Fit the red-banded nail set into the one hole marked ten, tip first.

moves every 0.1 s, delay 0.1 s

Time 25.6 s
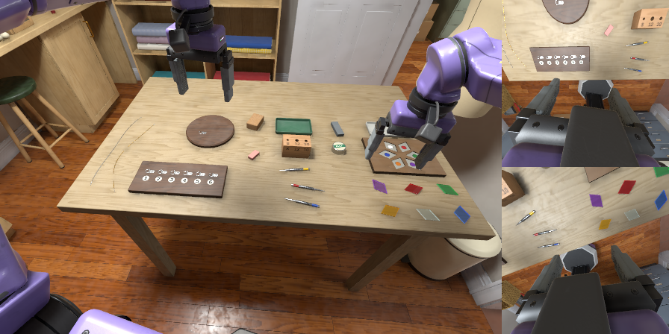C549 R578598337500600500596500473094e604537258 L475572361500600500596500473094e432517289

hold
L504501499499498499500
L510504498498494499500
L520508496495489497500
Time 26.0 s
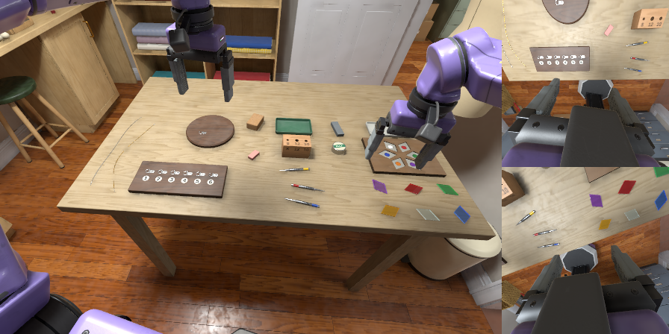C549 R578598337500600500596500473094e604537258 L475572361500600500596500473094e432517289

L530513495493484496500
L537517494491480495500
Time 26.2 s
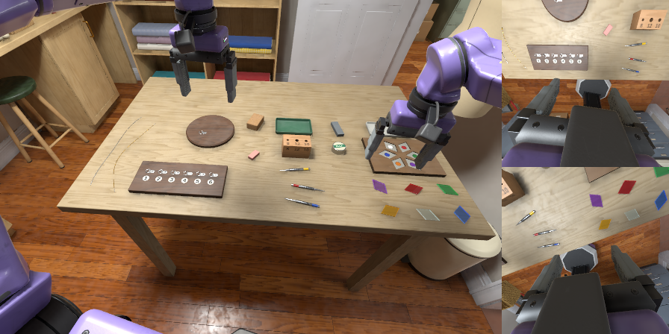C549 R578598337500600500596500473094e605537258 L477573361501600498597498477094e433517290

L541521493490478494500
L542523493490477494500
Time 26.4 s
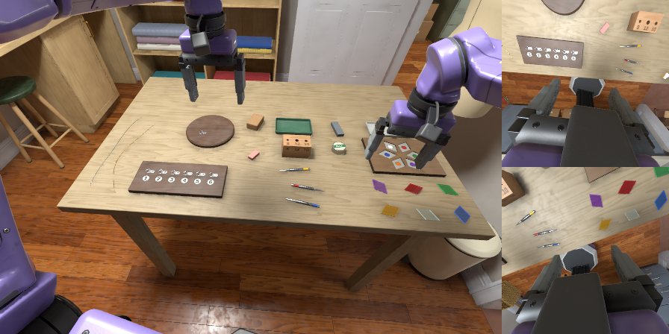C549 R578598337500600500596500473094e604537258 L483576360504600494599495487094e437518291

L543525493490476494500
L543527493490476494500
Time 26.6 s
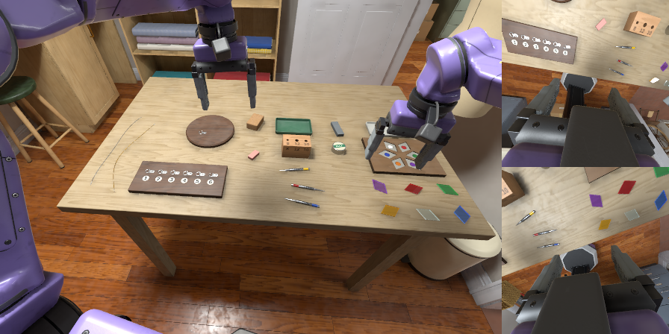C549 R578598337500600500596500473094e604537258 L489579359508599489600492500094e440519293

L543529493490476493460
L543531493490476493460
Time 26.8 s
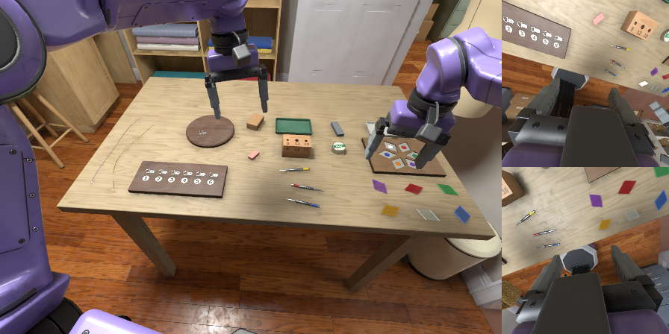C549 R578598337500600500596500473094e604537258 L496583358513598485599489513094e444521295

L542533494490477493460
L541533494490477493474
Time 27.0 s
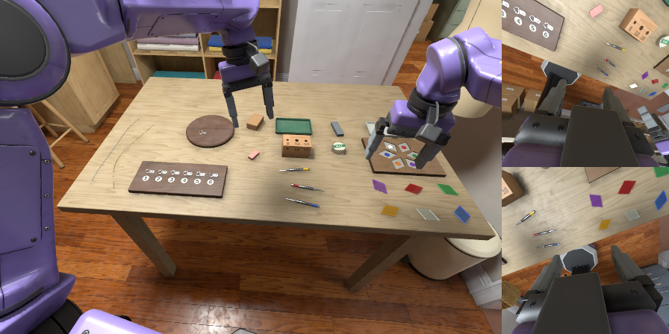C549 R578598337500600500596500473094e604537258 L502588357518597482596487526056e447522297

L540535495490477493500
L539536495490476494500
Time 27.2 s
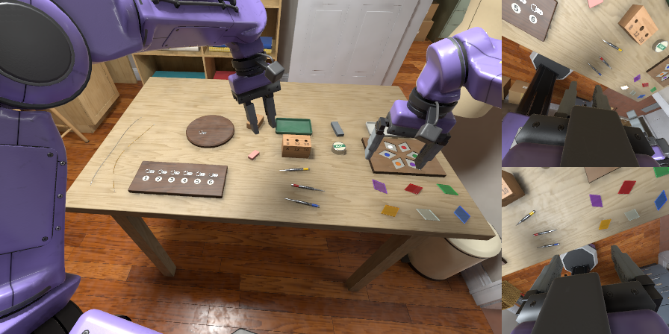C549 R578598337500600500596500473094e604537258 L509593356524595479591486539030e450524299

L538536495490476494500
L536537495490476494500
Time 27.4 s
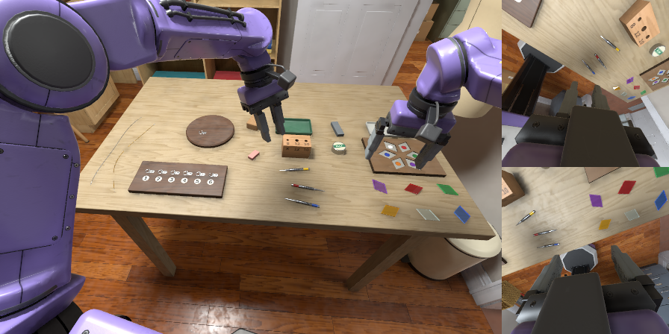C549 R578598337500600500596500473094e604537258 L515598355529593477585485551030e452527301

L534537496490476493500
L532538497490476493500
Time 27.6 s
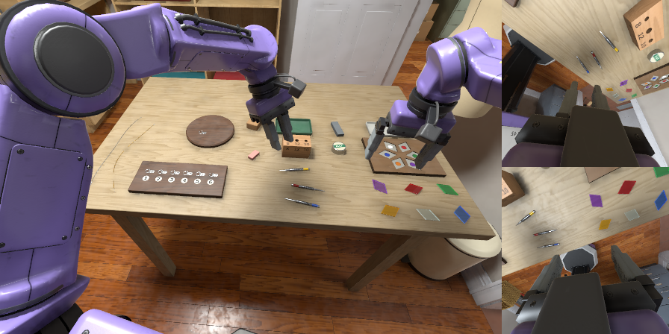C549 R578598337500600500596500473094e604537258 L521604354535591477577486562030e455529302

L529538497490476493500
L527538498490476493500
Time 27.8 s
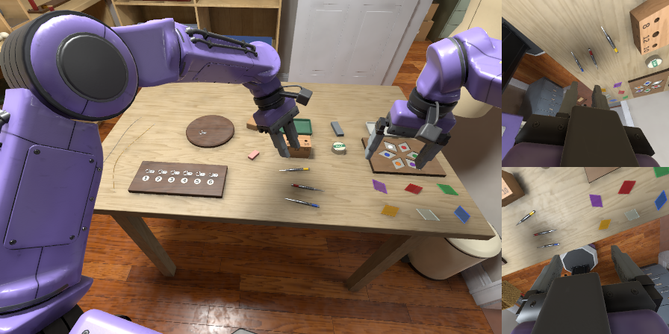C549 R578598337500600500596500473094e604537258 L526610354541588476568487572030e456531304

L525538498490477494500
L522537499490477494500
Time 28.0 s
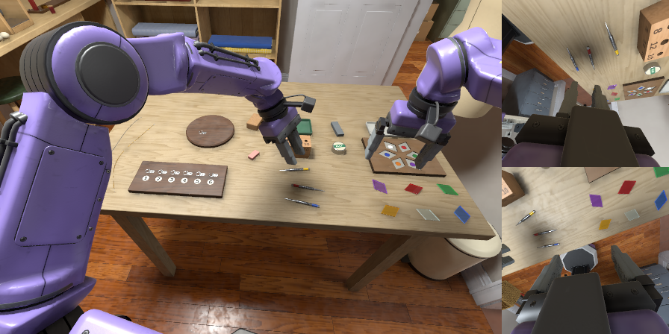C549 R578598337500600500596500473094e604537258 L530616353547585477558490581030e457534306

L519537499490477494500
L515534499491478494500
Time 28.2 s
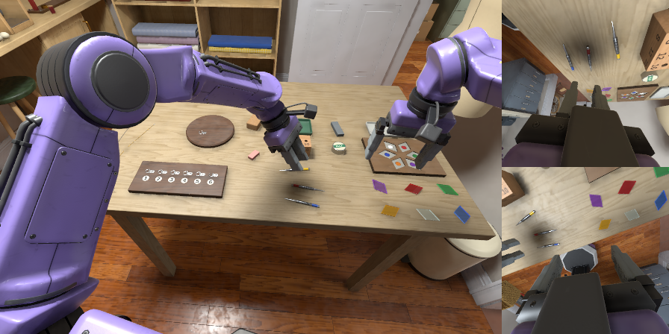C549 R578598337500600500596500473094e604537258 L534622353552583478548493588030e459537307

L511528500493481495500
L507521500495486496500
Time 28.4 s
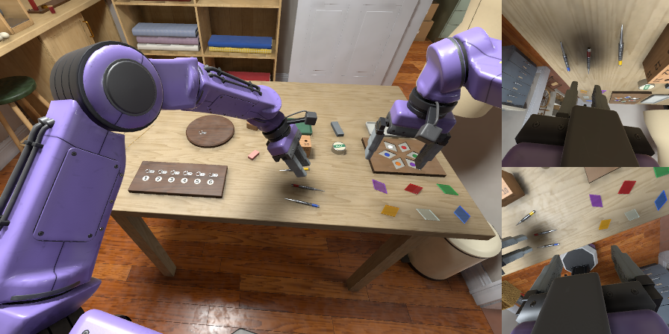C549 R578598337500600500596500473094e604537258 L537627353557580481536496593030e459539309

L504513500497490497500
L502507500
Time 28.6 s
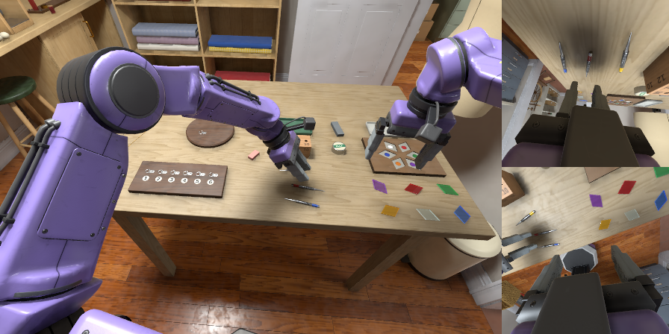C549 R578598337500600500596500473094e604537258 L538631353561578483528499596030e459541310

hold
hold
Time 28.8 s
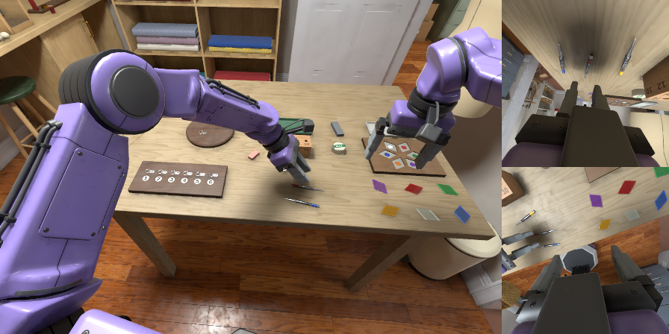C549 R578598337500600500596500473094e604537258 L539633353562577485524500597030e458542311

hold
L500501500
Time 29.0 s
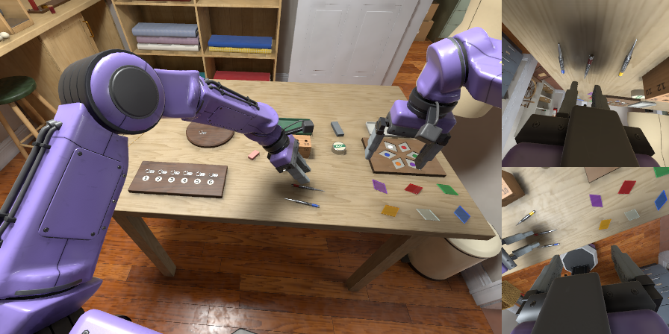C549 R578598337500600500596500473094e604537258 L539633353563577485523500597030e458542311

L499508501
L499516501
L499524501
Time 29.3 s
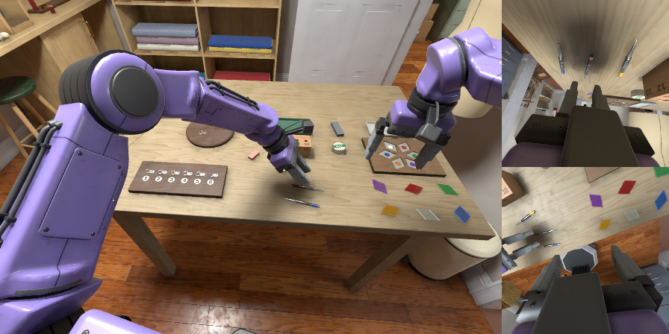C549 R578598337500600500596500473094e604537258 L539633353563577485523500597030e458542311

L499527501
L499525500
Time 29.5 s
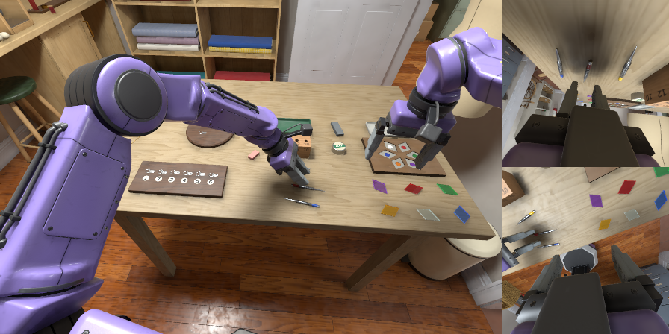C549 R578598337500600500596500473094e604537258 L538636353563577485523500597030e458544312

L500519500
L500512500
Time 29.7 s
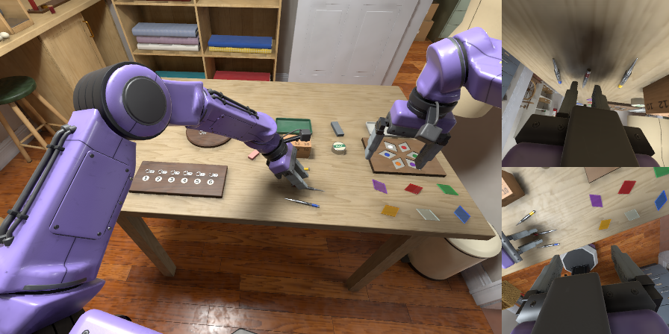C549 R578598337500600500596500473094e604537258 L538641353563577485523500597030e459547313

hold
hold
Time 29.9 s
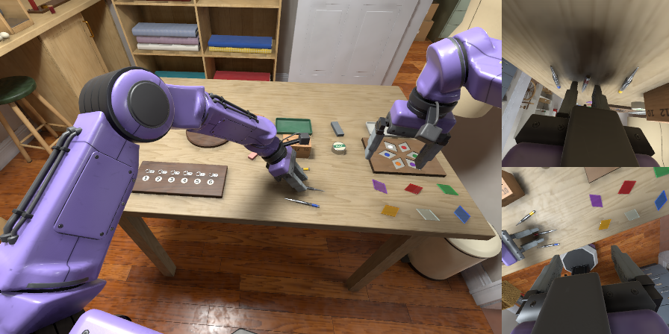C549 R578598337500600500596500473094e604537258 L538643353563577485523500597030e459548314

hold
hold
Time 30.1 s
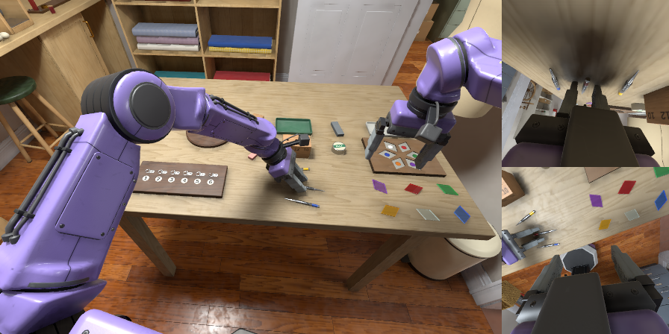C549 R578598337500600500596500473094e604537258 L538644353563577485523500597030e459549314

L500500499500500500470
hold
L500500500
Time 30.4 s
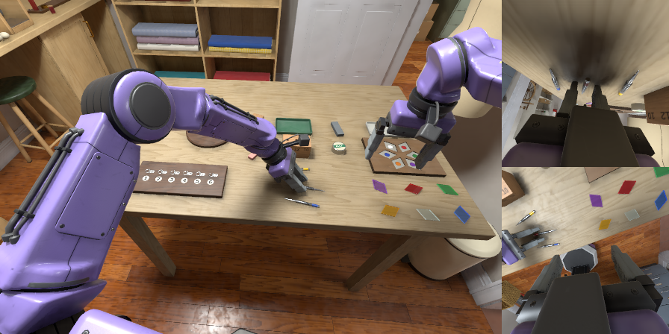C549 R578598337500600500596500473094e604537258 L538644353563577485523500597022e459549314

hold
hold
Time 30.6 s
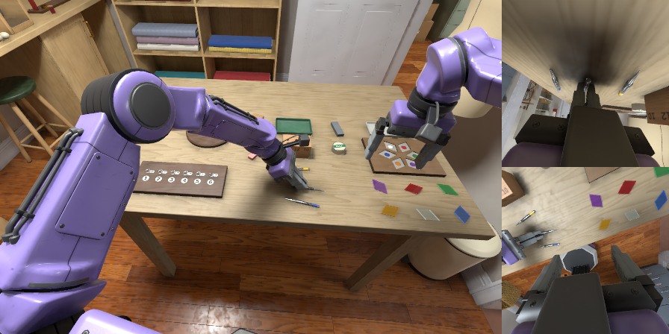C549 R578598337500600500596500473094e604537258 L538644353563577485523500597008e459549314

hold
L499492501500500501500
L499483502501501501500
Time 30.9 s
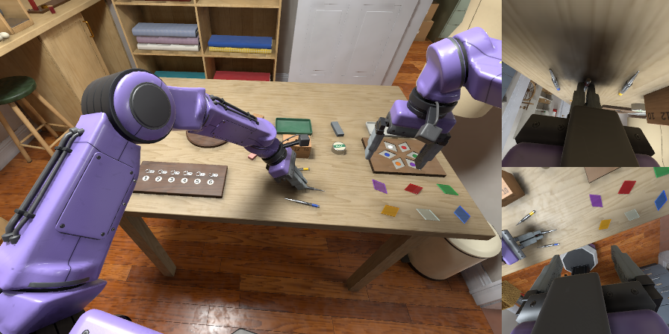C549 R578598337500600500596500473094e604537258 L538644353563577485523500597008e459549314

L500474506505504504500
L500468510509507507500
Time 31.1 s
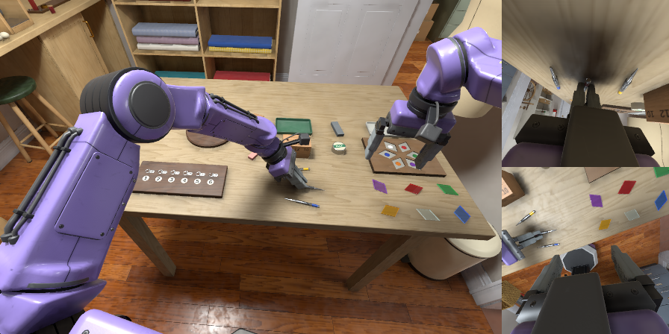C549 R578598337500600500596500473094e604537258 L538642354562577485523500597008e459548313

L501466514513511511500
L501467517516513513500
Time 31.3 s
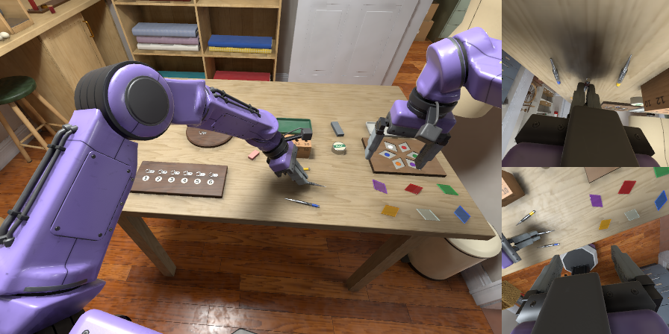C549 R578598337500600500596500473094e605537258 L538638355560579486526497596008e460545312

L501469519517514514500
L501471520518514514500
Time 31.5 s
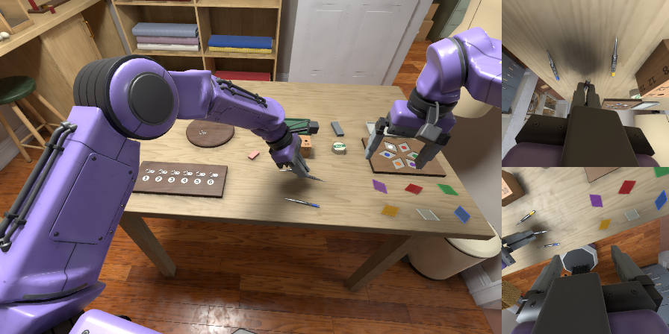C549 R578598337500600500596500473094e604537258 L538633357554584489533491594008e464541309

L501472522518514514500
L502474522518514514500
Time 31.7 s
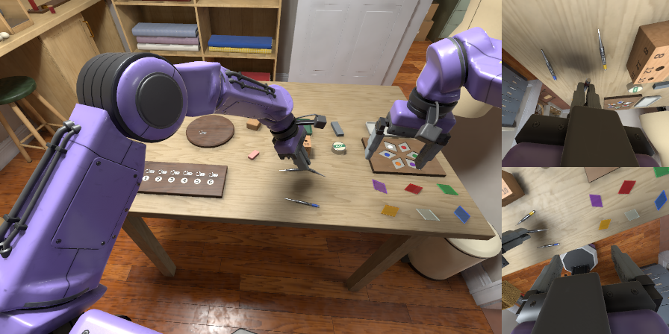C549 R578598337500600500596500473094e604537258 L538628360547588493541485590008e467539306

L502476523519514514500
L503478523519514514500
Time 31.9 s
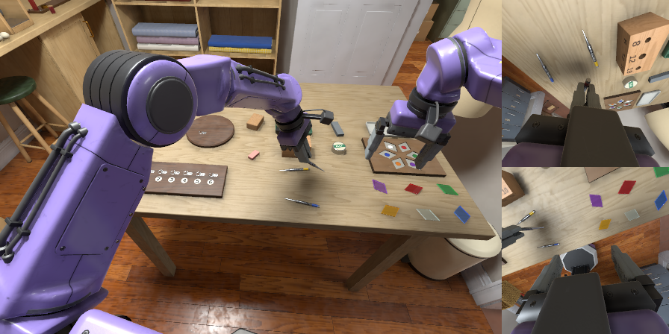C549 R578598337500600500596500473094e604537258 L539624364540592499549480585008e471538304

L502480524519514514500e515503493
L503481524518515514500e510507498
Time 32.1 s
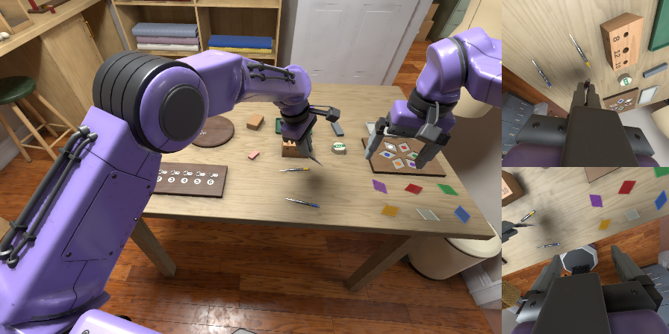C549 R578598337500600500596500473094e604537258 L539621367533594505557476579008e474538301

L503483523518515514500e507508501
L503485523518514514500e507509501
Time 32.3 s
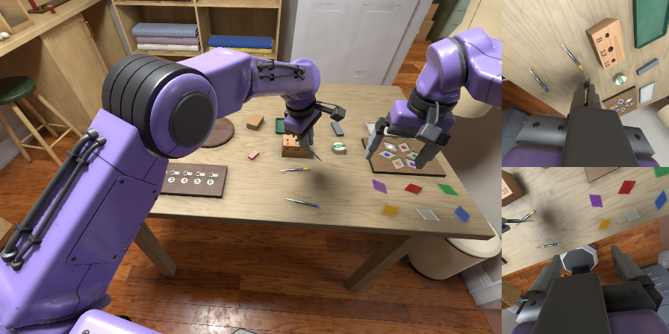C549 R578598337500600500596500473094e604537258 L539618371526596512564473572008e476539301

L503487523519514514500e508508500
L503488522519514514500e508508500
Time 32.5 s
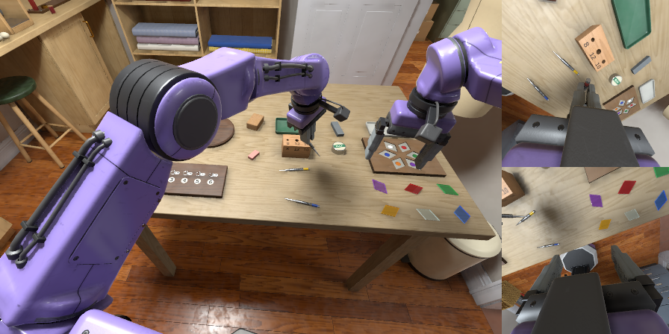C549 R578598337500600500596500473094e604537258 L540615375520596519572472564008e477541301

L503490521519514514500e507507500
L503492520519514514500e506507501
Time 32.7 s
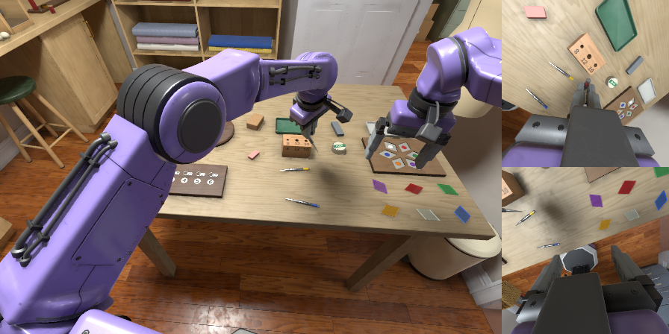C549 R578598337500600500596500473094e604537258 L540613378515595527579472555008e479542301

L504494519519514514500e505506501
L505495518519514514500e504506501
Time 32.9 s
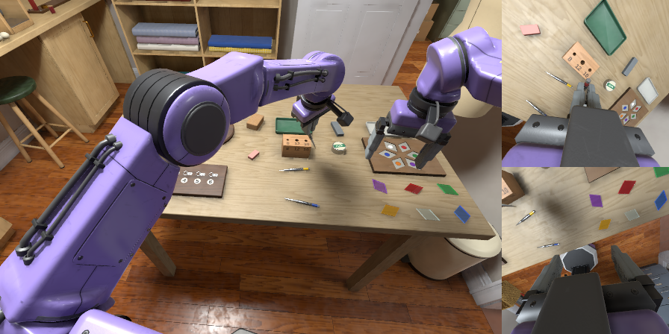C549 R578598337500600500596500473094e604537258 L540612381510593536585473546008e480543301

L505497515518514514500e503505501
L505499513518515514500e503504500
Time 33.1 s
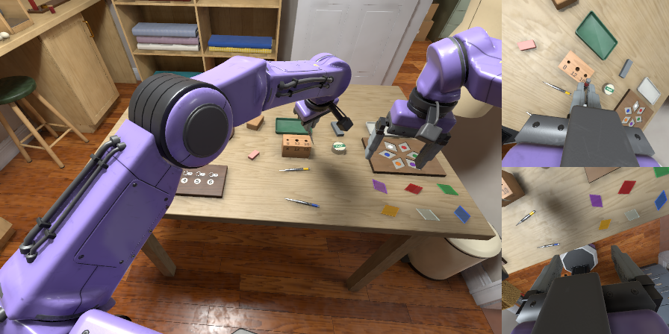C549 R578598337500600500596500473094e604537258 L541611384506590544590476537008e480544302

L504501512518515514500e502503500
L505503510519515514500e502502500
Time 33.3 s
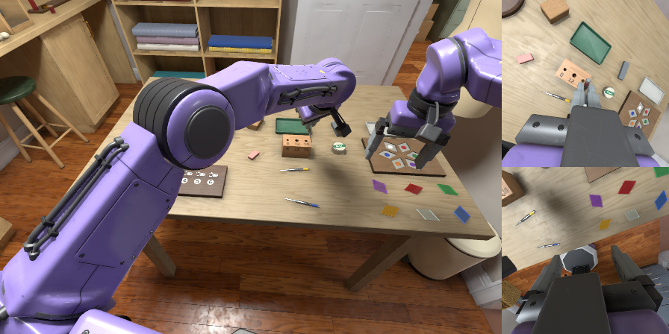C549 R578599337500600500596500473094e604537258 L542611386503585552594480528008e481545302

L505505508519514514500e501502500
L505506505518514513500e501501500
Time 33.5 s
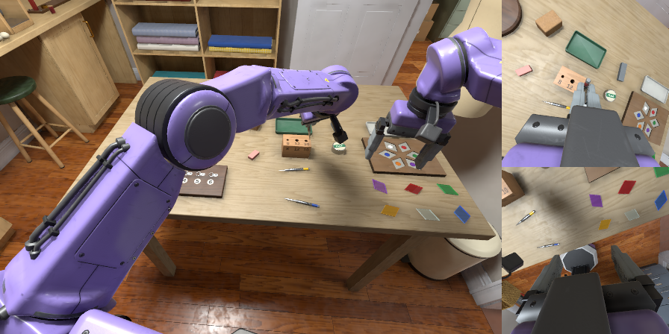C549 R578598337500600500596500473094e604537258 L542611388501580560597485519008e481545302

L505507503516513512500e501502500
L504506501513511510500e500502501
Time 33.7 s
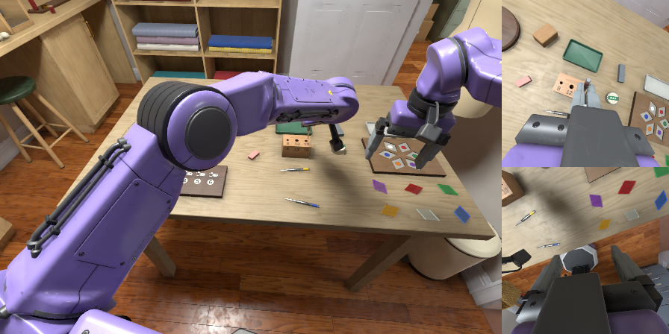C549 R578598337500600500596500473094e604537258 L543613389500574568599491510008e481546302

L503504500509507507500e499502502
L502502500506504504500e498502503
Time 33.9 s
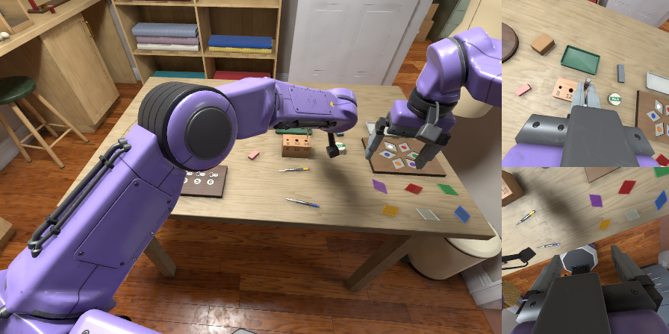C549 R578598337500600500596500473094e604537258 L544613390500568573600496503008e481546302

L501501500
L500501500502501501500
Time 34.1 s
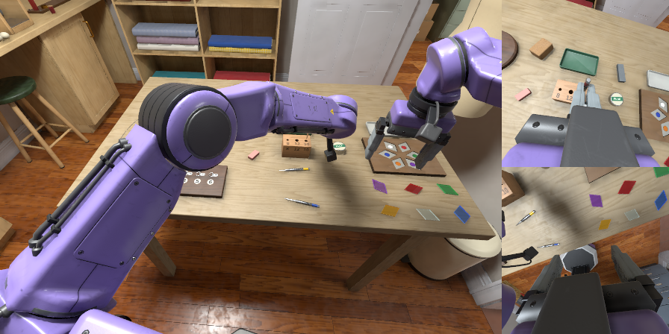C549 R578598337500600500596500473094e604537258 L544614390501565576600499500008e481546302

hold
hold
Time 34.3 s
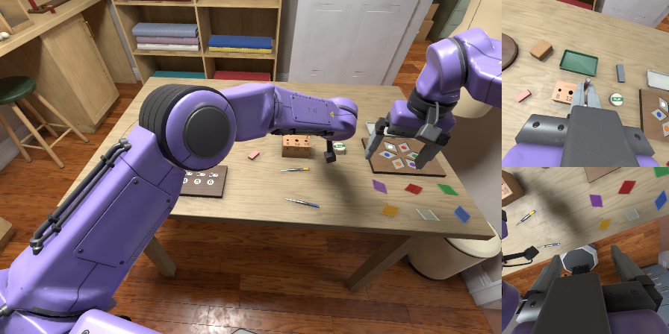C549 R578599337500600500596500473094e604537258 L544614390501564576600500499008e481547303

hold
hold
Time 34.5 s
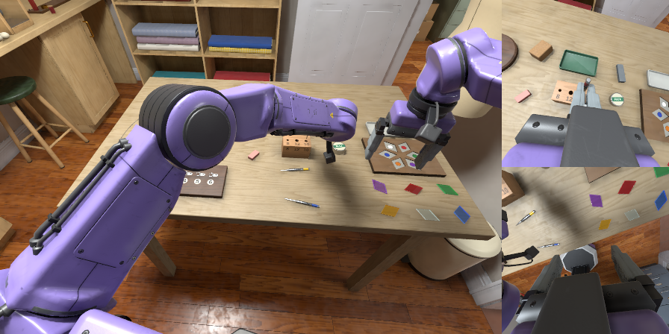C549 R578599337500600500596500473094e604537258 L544614390501564577600500499008e481547303

L500503500
L499507500e497505504
L499512500e496509507
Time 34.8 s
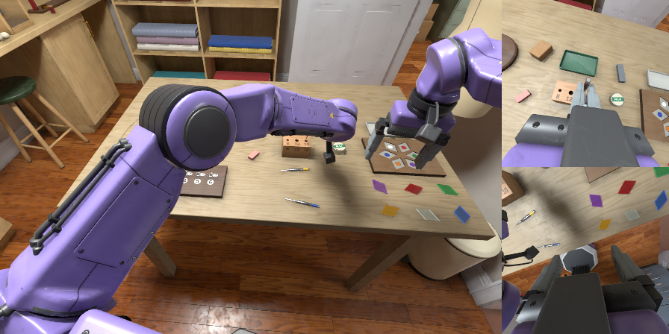C549 R578599337500600500596500473094e604537258 L544615390501564577600500499008e481547303

L499516500e497511508
L500518500e498512507
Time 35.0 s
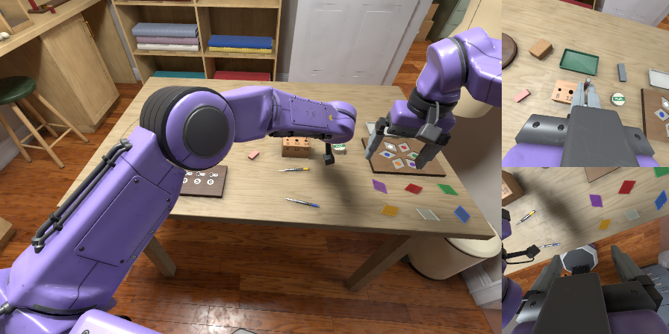C549 R578598337500600500596500473094e604537258 L544617390501564577600500499008e480548303

L500519500e499512507
L500517499e499511506
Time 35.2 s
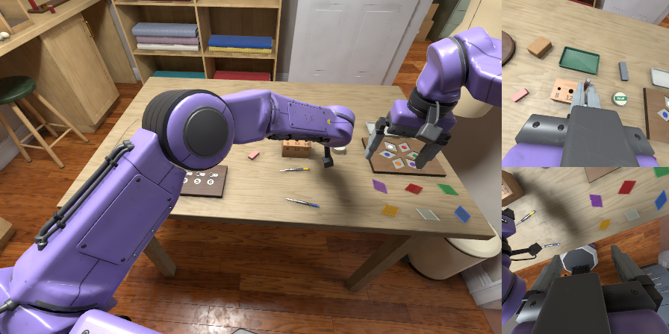C549 R578598337500600500596500473094e604537258 L544619390501564577600500499008e480549305

L500514500e498510506
L500511500
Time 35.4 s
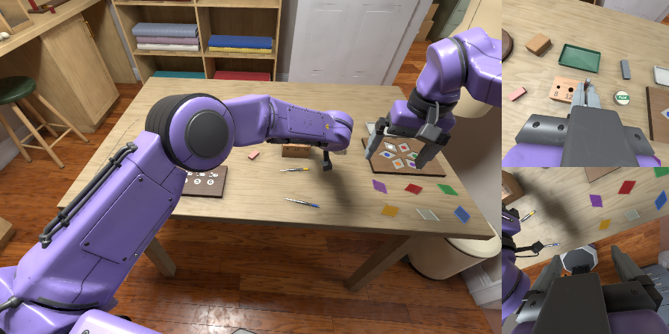C549 R578598337500600500596500473094e604537258 L544622390500564577600500499008e480552306

L500508500
L500506500
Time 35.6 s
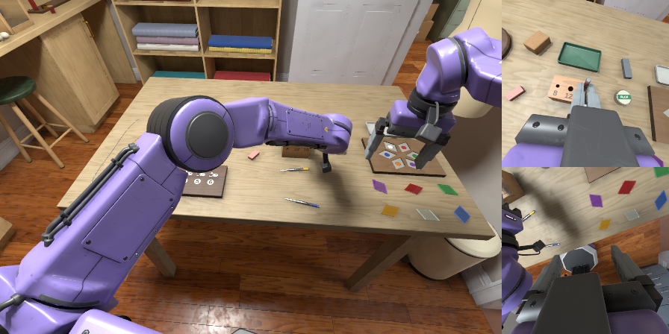C549 R578599337500600500596500473094e604537258 L544624390501564577600500499008e480553306

L500505500
hold
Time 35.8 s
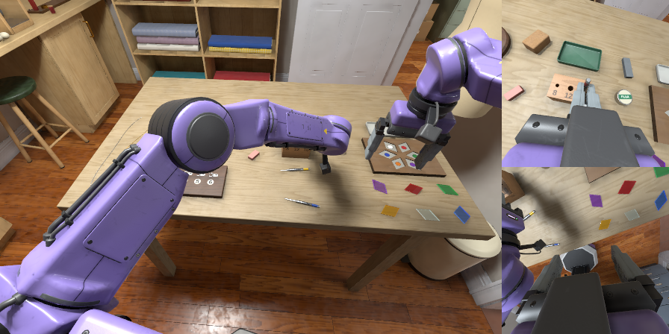C549 R578599337500600500596500473094e604537258 L544625390501564577600500499008e480554307

hold
hold
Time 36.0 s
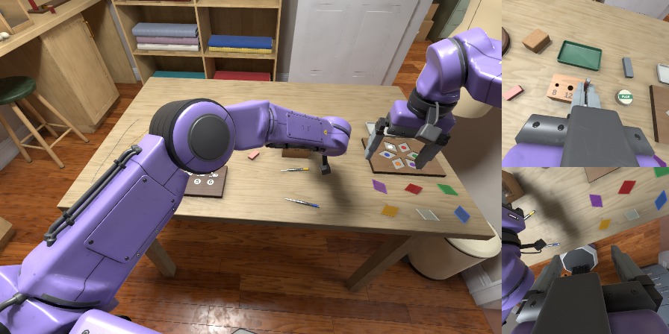C549 R578599337500600500596500473094e604537258 L544626390501564577600500499008e480554307

hold
L500503500
L500506500
L500507500
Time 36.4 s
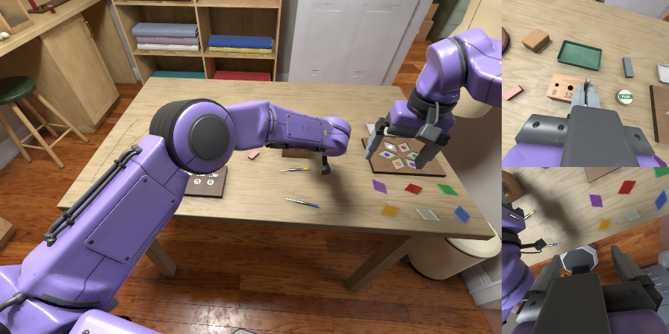C549 R578599337500600500596500473094e604537258 L544626390501564577600500499008e480554307

L500507500
hold
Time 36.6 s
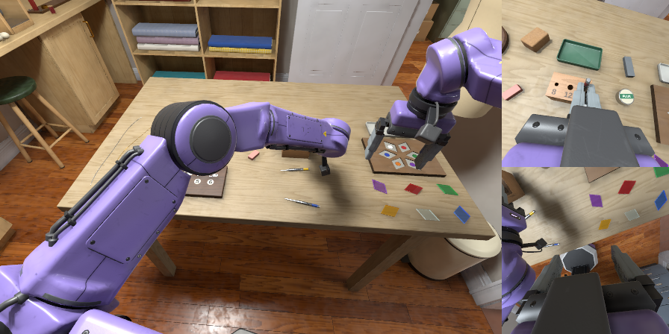C549 R578599337500600500596500473094e604537258 L544627390501564577600500499008e481555307

hold
hold
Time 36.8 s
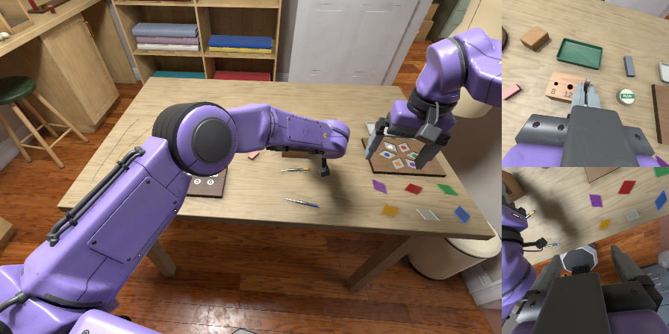C549 R578599337500600500596500473094e604537258 L544628390501564577600500499008e481555307

hold
L500502500499500500532
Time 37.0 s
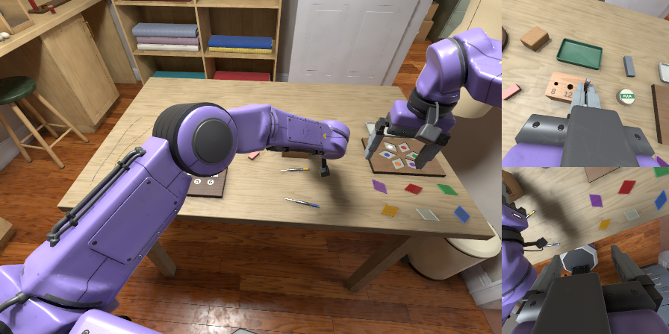C549 R578599337500600500596500473094e604537258 L544628390501564577600500499008e481556307

hold
hold
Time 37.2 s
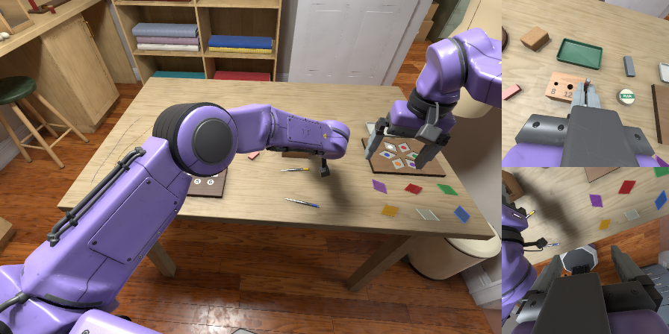C549 R578599337500600500596500473094e604537258 L544628390501564577600500499022e481555307

hold
L499496496
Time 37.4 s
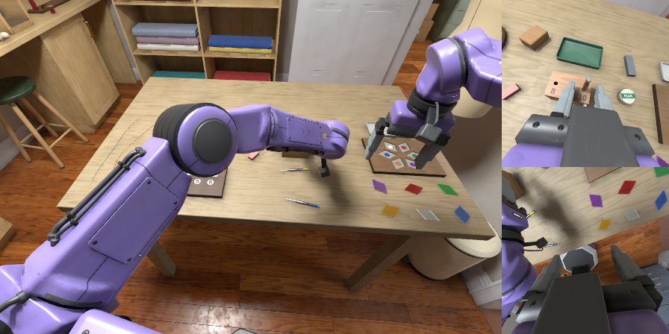C549 R578599337500600500596500473094e604537258 L544629390501564577600500499040e481556307

L499491491
L499481483
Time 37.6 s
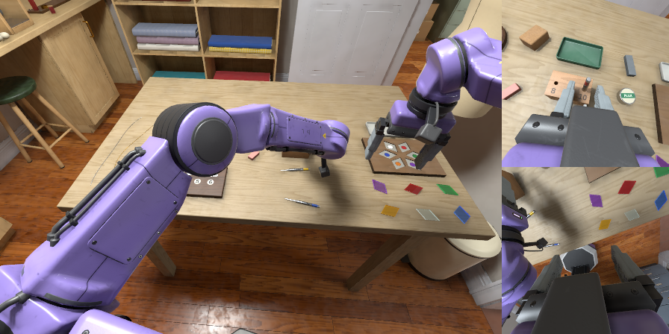C549 R578599337500600500596500473094e604537258 L544628389501564577600500499040e481556307

L500469475
L500458469e489461486
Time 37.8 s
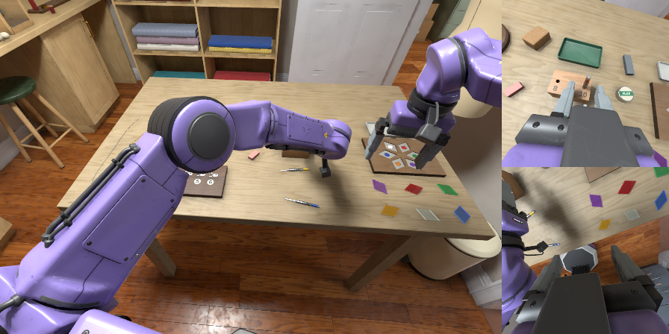C549 R578599337500600500596500473094e604537258 L544625387501564577600500499040e480553306

L499450468e486459485
L499450473e485464486
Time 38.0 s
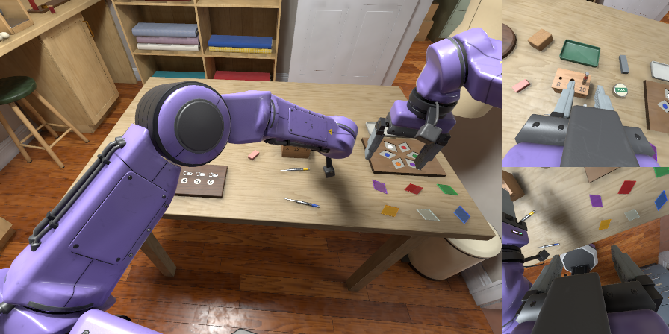C549 R578599337500600500596500473094e604537258 L544619382501564577600500499040e479547304

L499457480
L499470487
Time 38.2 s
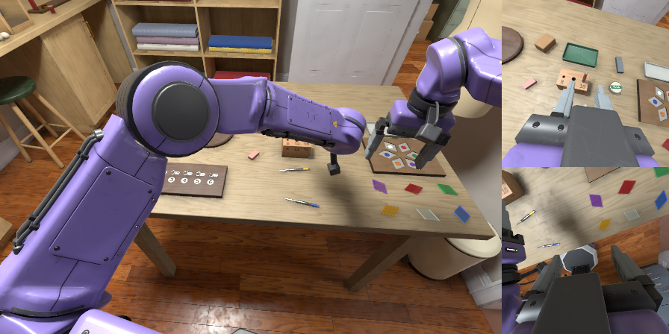C549 R578598337500600500596500473094e604537258 L544611378501564577600500499040e477541302

L500482493
hold
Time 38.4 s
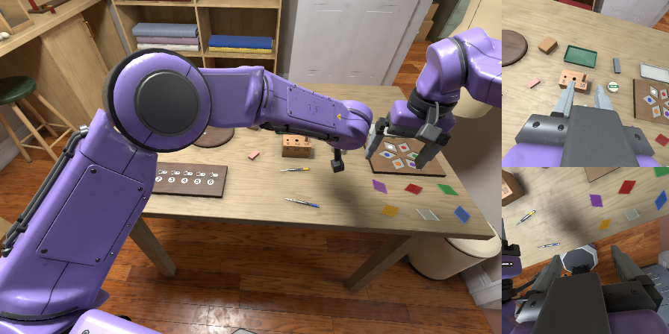C549 R578599337500600500596500473094e604537258 L544606376501564577600500499040e475537300

hold
hold
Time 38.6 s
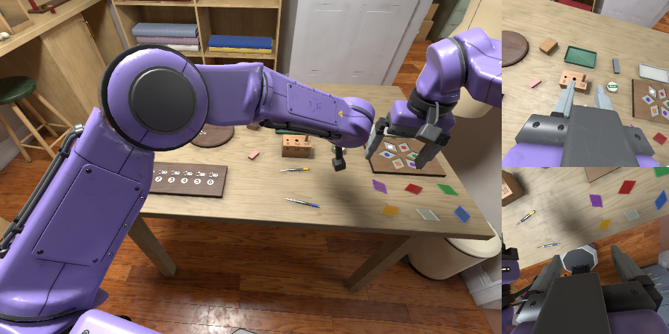C549 R578599337500600500596500473094e604537258 L544605375501564577600500499040e475536299

hold
hold
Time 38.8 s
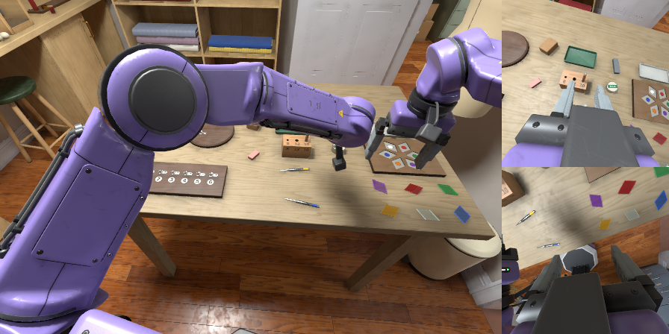C549 R578599337500600500596500473094e604537258 L544605375501564577600500499040e475536299

hold
hold
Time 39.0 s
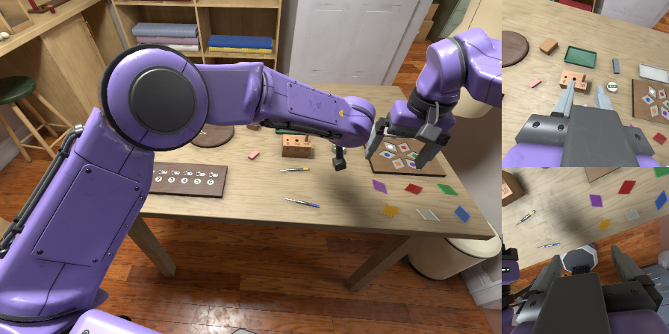C549 R578599337500600500596500473094e604537258 L544605375501564577600500499040e475536299

hold
hold
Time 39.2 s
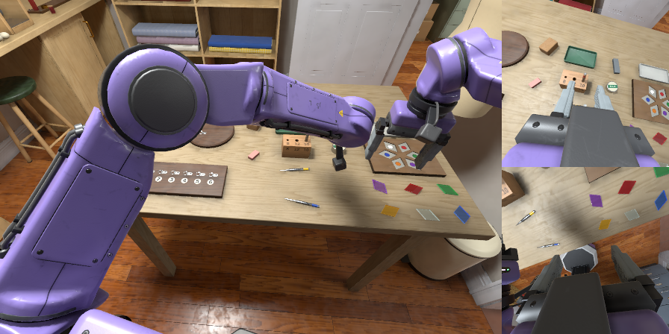C549 R578599337500600500596500473094e604537258 L544605375501564577600500499040e475536299

hold
hold
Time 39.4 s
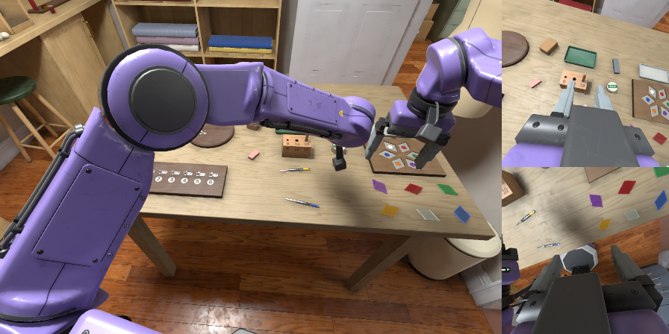C549 R578599337500600500596500473094e604537258 L544605375501564577600500499040e475536299

done
